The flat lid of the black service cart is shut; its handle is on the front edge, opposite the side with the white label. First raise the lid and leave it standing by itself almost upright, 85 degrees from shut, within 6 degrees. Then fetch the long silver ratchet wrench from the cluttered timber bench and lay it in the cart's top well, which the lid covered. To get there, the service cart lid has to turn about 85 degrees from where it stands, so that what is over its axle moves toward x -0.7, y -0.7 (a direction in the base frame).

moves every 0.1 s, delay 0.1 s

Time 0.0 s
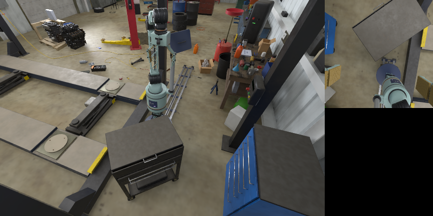C544 R493645529500600500406500535176e473600639

hold
R499506494500499500500
R497516485500498500500
R495527475500497500500
R494534470500496500500
R493537466500495500500
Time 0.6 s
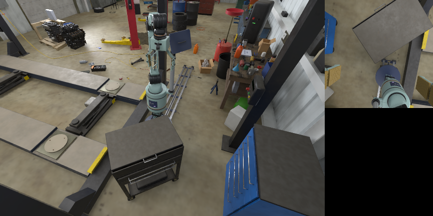C544 R492653522500600500405500532176e473601635

R492540463499495500500
R492542461499494500500
R492542462498493501500
R492542461498493501500
R493542462498492500500
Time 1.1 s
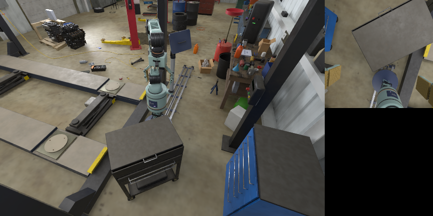C544 R488674503500600502402500521176e474603620

R493542461498492500500
R492542461498492500497
R492542461497492501500
R491543461497492501495
R493542462498492500500
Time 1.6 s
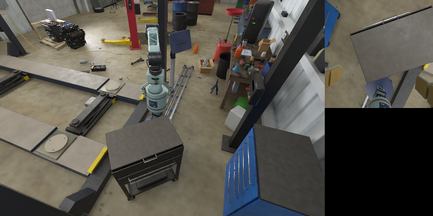C544 R484696483500600502400500507170e475608601

R492542461498491500497
R492543461498491500500
R492543462497492500496
R492543461497492501500
R492543462497492501497
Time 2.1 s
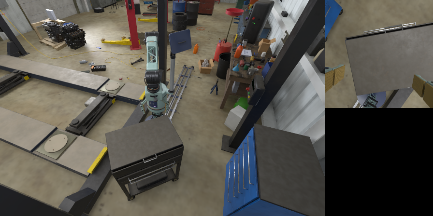C544 R480719463501600502400501491163e474617580

R493543462498492500500
R493544462498492500497
R493544462498492500500
R493544463497492500497
R492545464497493500500
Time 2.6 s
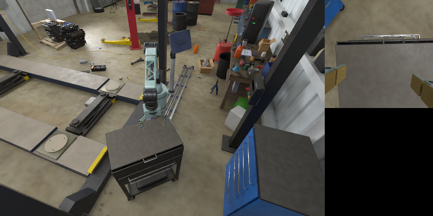C544 R477742444500600502403501477154e473629559

R493546465497493500500
R494547465498494501500
R493546466498494501500
R494547467498495500500
R494548468497496500500
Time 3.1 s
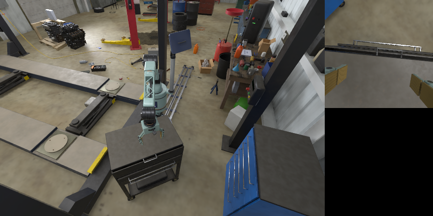C544 R473766426500600502406501465154e472645539

R494549469497497500500
R494550471
R495548475
R496546480
R498539487
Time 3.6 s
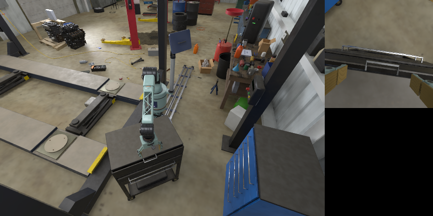C544 R470791411501600502408501462154e470664522

R498533492
R500521496
R500510498
hold
hold
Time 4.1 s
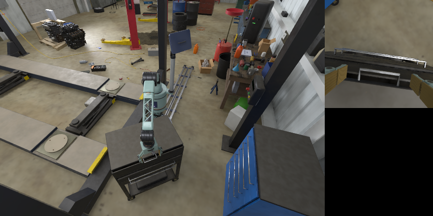C544 R469803408500600500408500462154e470672516

R500501500
R499511499
R498522498
R498530498
R499531498
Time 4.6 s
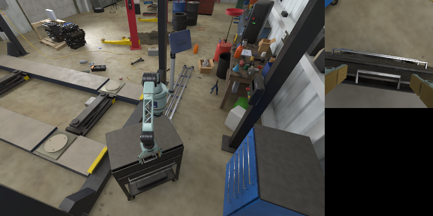C544 R469809408500600500408500462154e470674515

R499526499
R500520499
R500510501
hold
R500500500
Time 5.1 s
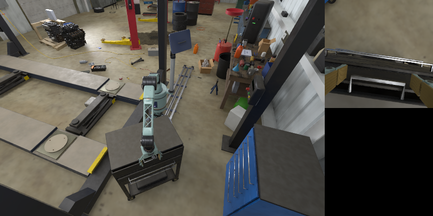C544 R469820408500600500408500462154e469680512

R500500500500500500460
R500501500500500500460
R500500500500500500460
R500499500500500500460
R500500500500500500460
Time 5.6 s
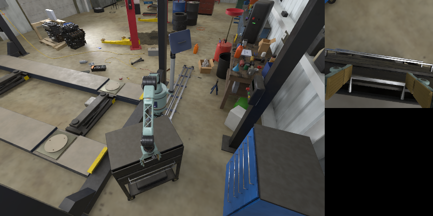C544 R469819408500600500408500462129e469679512

R499500499500500500490
R500500499500500500490
R500500499500500500490
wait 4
R499491499498500500500
R499481499495500499500
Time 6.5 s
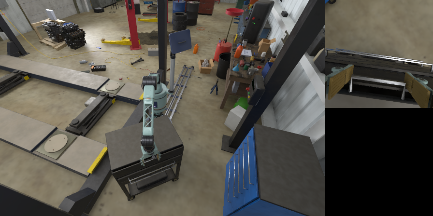C544 R469819408501600500407500462128e469679512

R499466500493500498500
R499453501492500497500
R498445503492500497500
R497440506492500497500
R495435509492500497500
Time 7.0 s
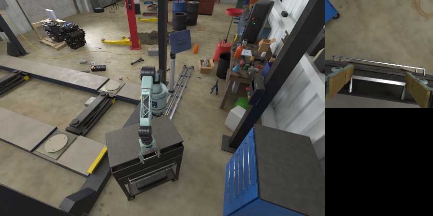C544 R469804408507598484408500462128e467664523

R494434512493500497500
R493436516494500498500
R492437519495500498500
R490438522496500498500
R489439525497500499500
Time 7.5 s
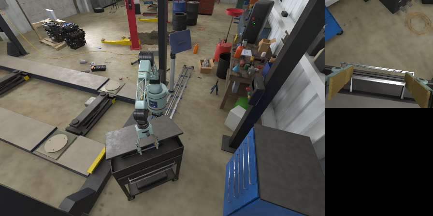C544 R466774415513594468407500462128e463641544

R488442528498500499500
R487444530499500499500
R485446533499500499500
R485448536499500500500
R483450538500500500500
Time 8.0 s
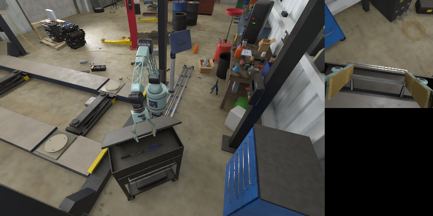C544 R460748429515591462407500462128e461625566

R482452541501500500500
R481456543501500500500
R481458545
R479461547
R479465548502500500500
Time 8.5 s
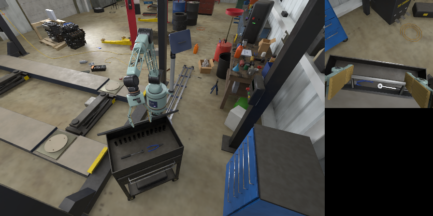C544 R452726449516590460407500462129e459613590

R478468550
R477470552
R477474552502500501500
R476478553
R476481553
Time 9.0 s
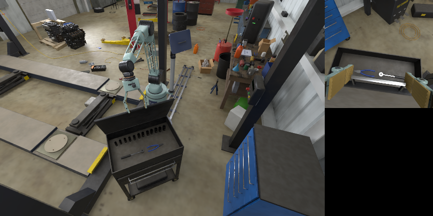C544 R443711473517589459407500462129e460605615

R477485552
R479489546
R481493540
R485496531
R487498525
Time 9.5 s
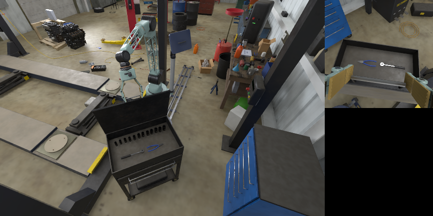C544 R433704495517589459408500462129e464601635

R491500515
hold
hold
hold
R497502500500500500531
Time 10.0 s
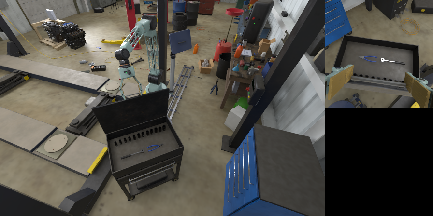C544 R431703501516591461407500462128e465601639

R497502500500500500500
hold
R498501500
hold
hold
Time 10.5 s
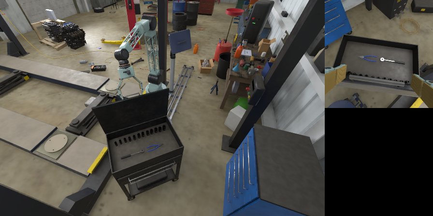C544 R431704501516591461407500462160e465601638

R499496501503500501500
R499489504507500503500
R498483506512500505500
R497480506515500506500
R497480504516500506500
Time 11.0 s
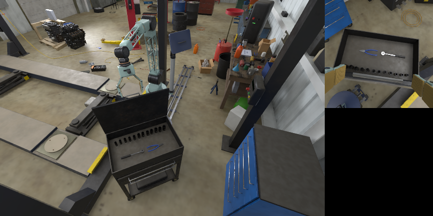C544 R430698503511595471407500462160e464601636

R498481503517500506500
R499481503516500506500
R499480501515500506500
R499484501511500504500
R500492500506500502500
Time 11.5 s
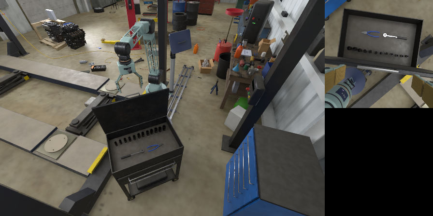C544 R429688504501600496407499463160e462603622

hold
hold
hold
hold
hold
B498500502
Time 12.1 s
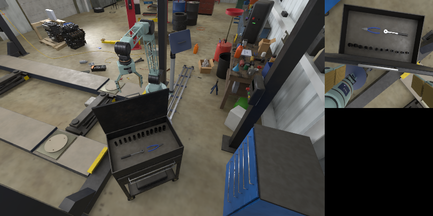C544 R429687504500600500407500463160e461604618

B496500506
B492500511
B488500516
B484500520
B481500524
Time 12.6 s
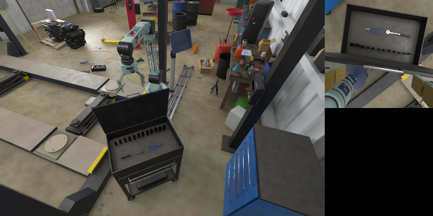C544 R435687506500600500408500460160e463604620

B478501528
B474502532
R501500500 B470502537
B466503541
B462505544
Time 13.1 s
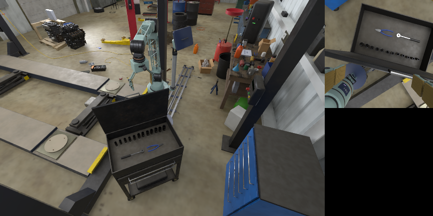C544 R456687514500600500413500450160e472604631

B458507547
B454509551
B451511554
B447514557
B444518559
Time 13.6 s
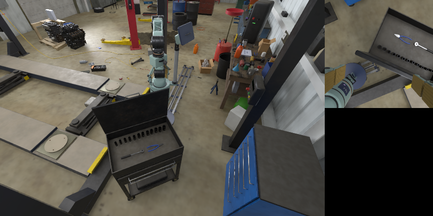C544 R492687534499600500423499436160e487604652

B441522562
B439525564
B438529566
B437533567
B437537568
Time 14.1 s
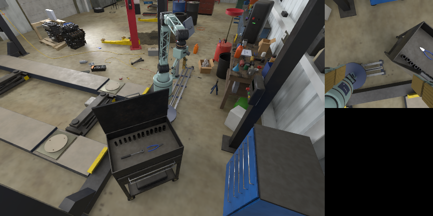C544 R539687570499600500440499420160e509604684

B437542569
B438546570
B439549570
B442552570
B445555570
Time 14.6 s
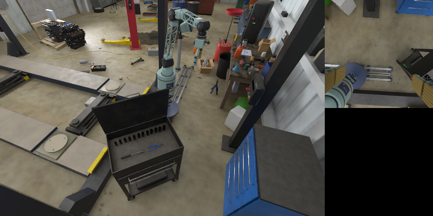C544 R591687623499600499462499408160e532604725

B449557569
B452558568
B456559567
R499500500501500499500 B461560566
B465560564
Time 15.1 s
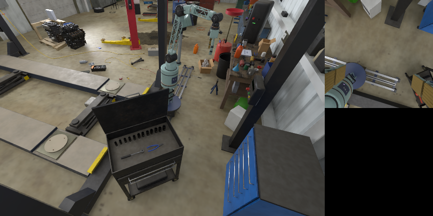C544 R636687685499600499486499401160e554604769

B469558562
B473557560
B477555558
B481552555
B485548551
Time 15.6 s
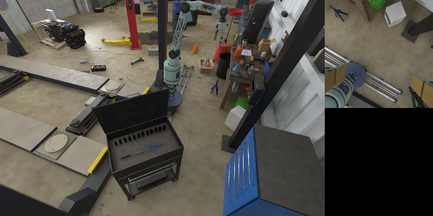C544 R671687744499600499508499400160e572604809

B488545548
B490542545
B492538541
B494534537
B496530533
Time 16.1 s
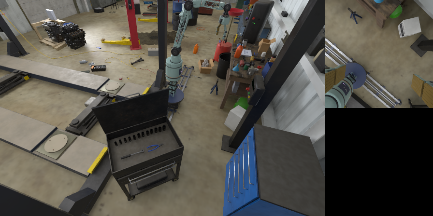C544 R693687791499600499525499403160e584604838

B497526530
B498522526
B499517521
B500513516
B500510511
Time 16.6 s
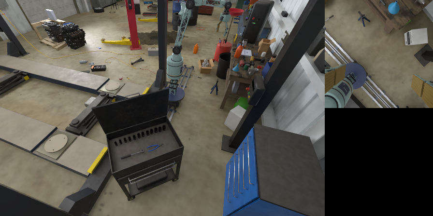C544 R703687819500600499535499406160e590604854

B499506507
hold
hold
hold
hold
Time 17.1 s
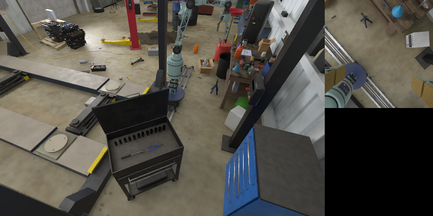C544 R705687825500600500537500407160e591604857

hold
hold
R510507505500499500500
R521514511500497500500
R531521516500496500500
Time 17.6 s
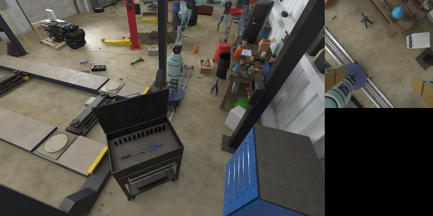C544 R707688826500600500538500408160e592604857

R534524518500495500500
R538526520500495499500
R542529522500494499493
R542529522501493499500
R542528522501492499483
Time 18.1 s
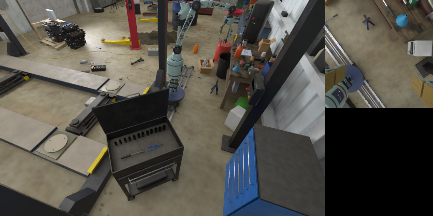C544 R726702837499600499547500412158e609609857

R542529521501492499500
R542529522500492498488
R542529522500491498500
R542529522501491498484
R543530522501491498500
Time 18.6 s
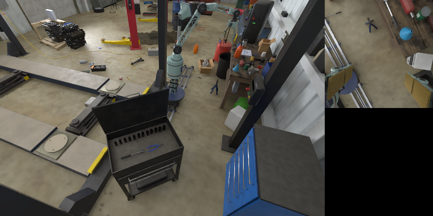C544 R748717848498600499560500420128e631618859

R542531521501491498483
R541531522501491498500
R541532521501491498482
R541532521500491498500
R540533521500491497482
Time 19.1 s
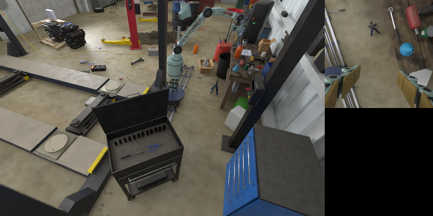C544 R770733859498600500572501431091e652631863

R539535520501491497500
R538535519501491498483
R539536519500491498500
R538538519500492498484
R535538518501492498500
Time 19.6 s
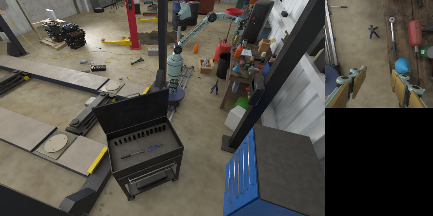C544 R790751870498600499583501444062e672648868

R535540517501492498487
R534542517500492498500
R532543517500493498492
R531544515500493498500
R529545514501494498500
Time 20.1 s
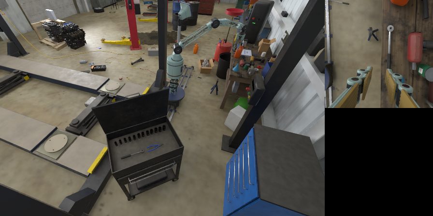C544 R807772879498600499589502455036e690669873

R527548513501495498500
R524550511501496498500
R520551509
R517550508
R513547506
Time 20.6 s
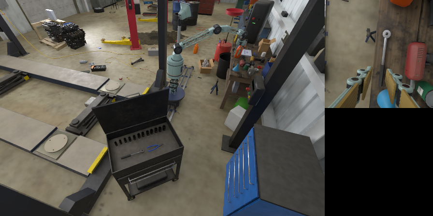C544 R819798886498600500592502462036e704692877

R509543504500500498500
R505536502
R503529501
R501517500
hold
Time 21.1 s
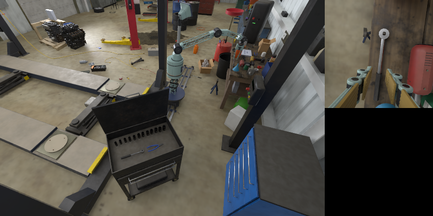C544 R823817887499600500593501462036e709705879

hold
R501499500500500499500
hold
R500501500
R501510501
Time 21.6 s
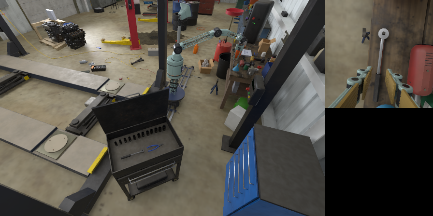C544 R823818887500600500593500462036e709704879

R502521501500499500500
R502532502500498500500
R502536501
R501534501
R500529500
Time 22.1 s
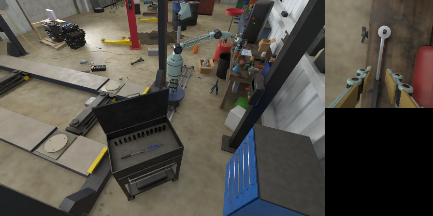C544 R824831888500600500593500464036e711711879

R500522500
R500516500
R500508500
hold
hold
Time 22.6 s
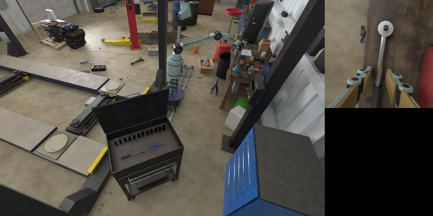C544 R823840888500600500593500464036e713716879

R500501500500500500464
hold
hold
hold
hold
hold
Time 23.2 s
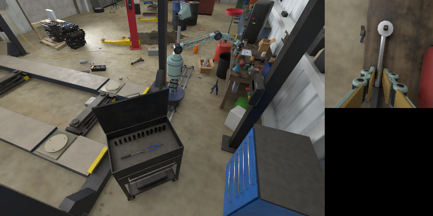C544 R824840888500600500593500464019e713716879

hold
hold
R500490500
R500479500
R500467500
R500459500
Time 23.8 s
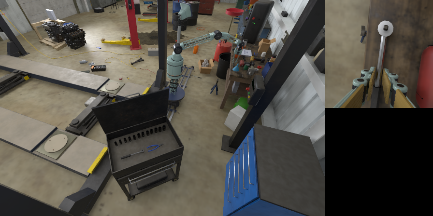C544 R823835888500600500593500464019e712714879

R498453500
R495448500500499500500
R489447500500496500500
R483449499500493501500
R475451498500489501500
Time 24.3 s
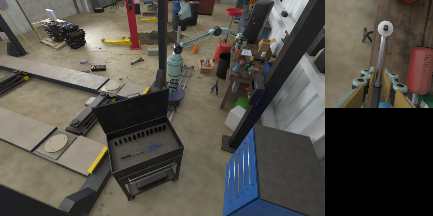C544 R820811888501600500595499467019e707699879

R469456498500485501500
R463462498501482501500
R461468498500482501500
R459475497500482502500
R457479498500482502500
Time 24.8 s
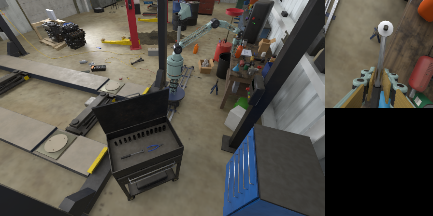C544 R801790887502600500600498500019e688666878

R455482497500482502500
R454482497500482502500
R454482497500483503500
R456484497500486503500
R462486498500489503500
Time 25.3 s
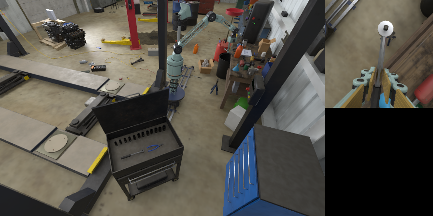C544 R779783885502600500596498529019e673649877

R469488498500492502500
R483493499500496502500
R494497499
hold
R501500500
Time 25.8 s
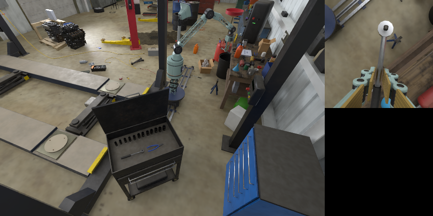C544 R769779884501600499593500538019e663640876

hold
hold
R500498500501500500500 B500499499
B501497496
B501493492
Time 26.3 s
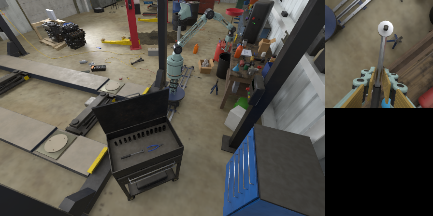C544 R769779884500600500593500537019e664640876

B500489487
B500485482
B500482477
B501478473
B502474469
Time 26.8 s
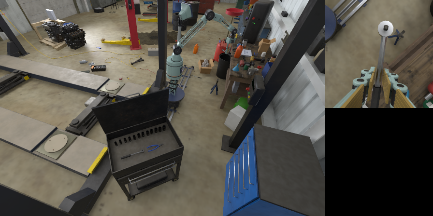C544 R767779864500600500595500532019e662640864

B503470465
B503466461
B505462457
B507458453
B509454450
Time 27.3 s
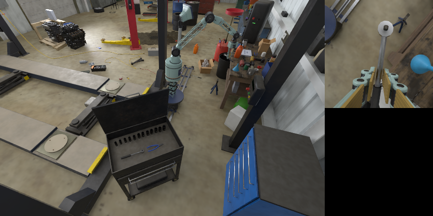C544 R759779817500600500598500518019e656641834

B512450447
B515447444
B517444441
B521441438
B526439436
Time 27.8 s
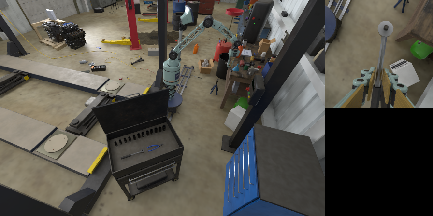C544 R739779748500600500600500498019e642641786

B529437435
B533436433
B538437431
B542437430
B545438430
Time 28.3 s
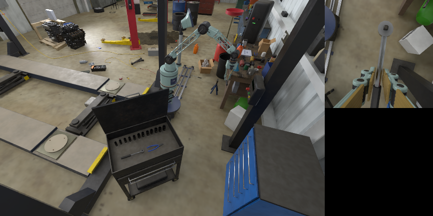C544 R703779665500600501597500474019e617640727

B549439429
B553442429
B556445429
B557448429
B558452430
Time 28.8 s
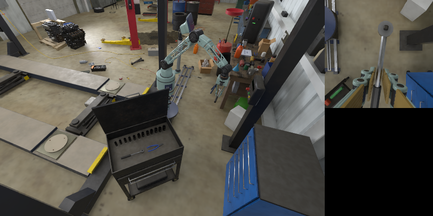C544 R652779584501600501587500450019e584640666

B560457432
B560462433
B559466434
B558470436
B557474439
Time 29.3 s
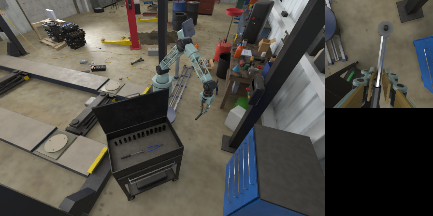C544 R595779518501600501572500430019e548641614

B554478441
B551481444
B548485447
B545489450
B542491453
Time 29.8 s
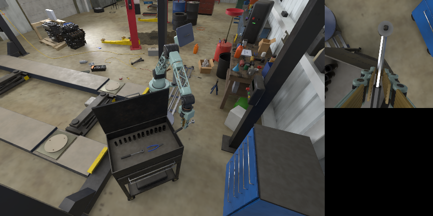C544 R538779470501600500555500416019e509640571

B538493457
B534495461
B529496465
B525497469
B522499473
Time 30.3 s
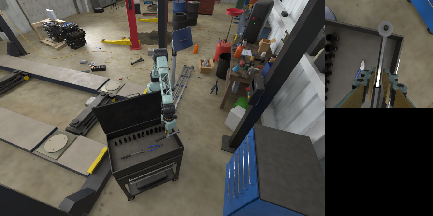C544 R505779450501600500543500410019e491641555

B518500478
B514499482
B510499487
B507500491
hold
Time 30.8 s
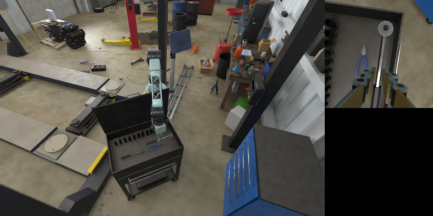C544 R487779441501600500537500407019e480641546

hold
hold
hold
hold
R501510502
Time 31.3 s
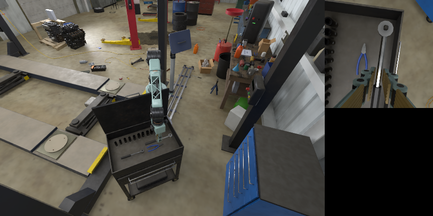C544 R487779441500600500537500407019e479640545

R502523504
R503535505
R503538506
R503543506
R502548506
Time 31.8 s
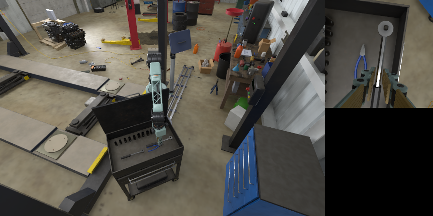C544 R488795443500600500537500407019e480644541

R502549505
R501549504
R501548503
R501548502
R500543501
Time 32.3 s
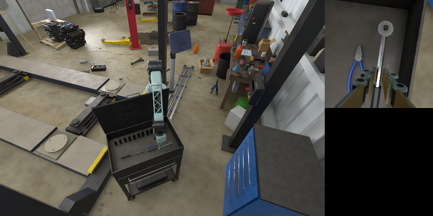C544 R489821444500600500537500407019e481655531

R500538501
R500531501
R500526500
R500518500
R500512500
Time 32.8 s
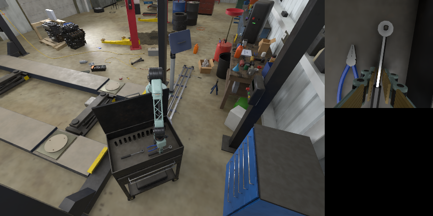C544 R489840445500600500537500407019e482666522

R500505500
R500501500
hold
hold
R500499500500499500521
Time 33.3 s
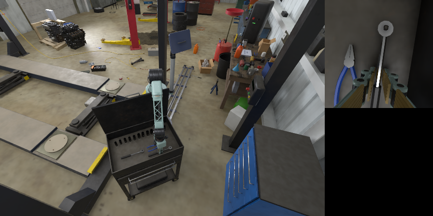C544 R489843445500600500537500407019e482668520

hold
R500499500500500500500
hold
hold
hold
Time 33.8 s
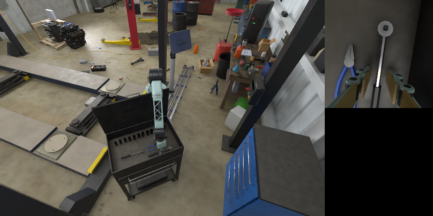C544 R489842445500600500537500407040e482668521

R500498500
R500488500
R500475500
R500463500
R500457501
R500450500
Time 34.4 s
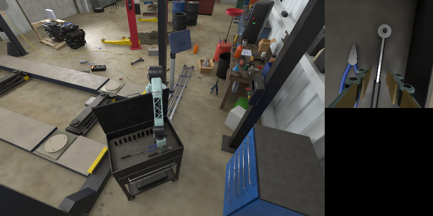C544 R489833445500600499537499407040e482662525

R500446500
R500444500
R500445500
R500447500
R500450500
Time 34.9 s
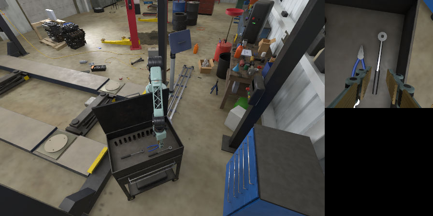C544 R489806445500600499537499407040e481647538

R500456500
R500465500
R500480500
hold
hold
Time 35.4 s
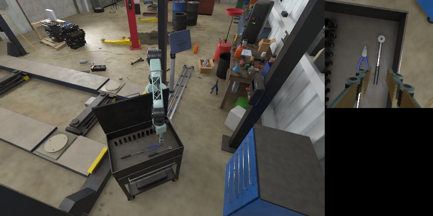C544 R489785445500600499537499407040e480639546

hold
hold
hold
hold
hold
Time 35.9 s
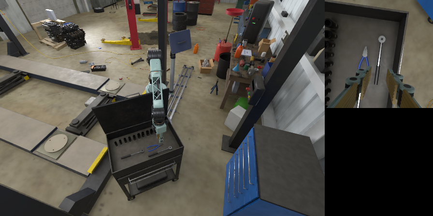C544 R489785445500600500537500407040e480640546

hold
hold
hold
hold
hold
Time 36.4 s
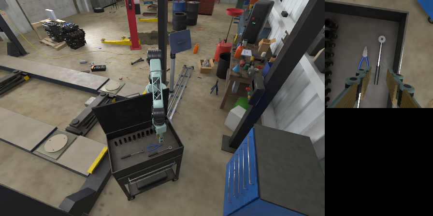C544 R489785445500600500537500407040e480640546

hold
hold
hold
hold
hold
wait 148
done
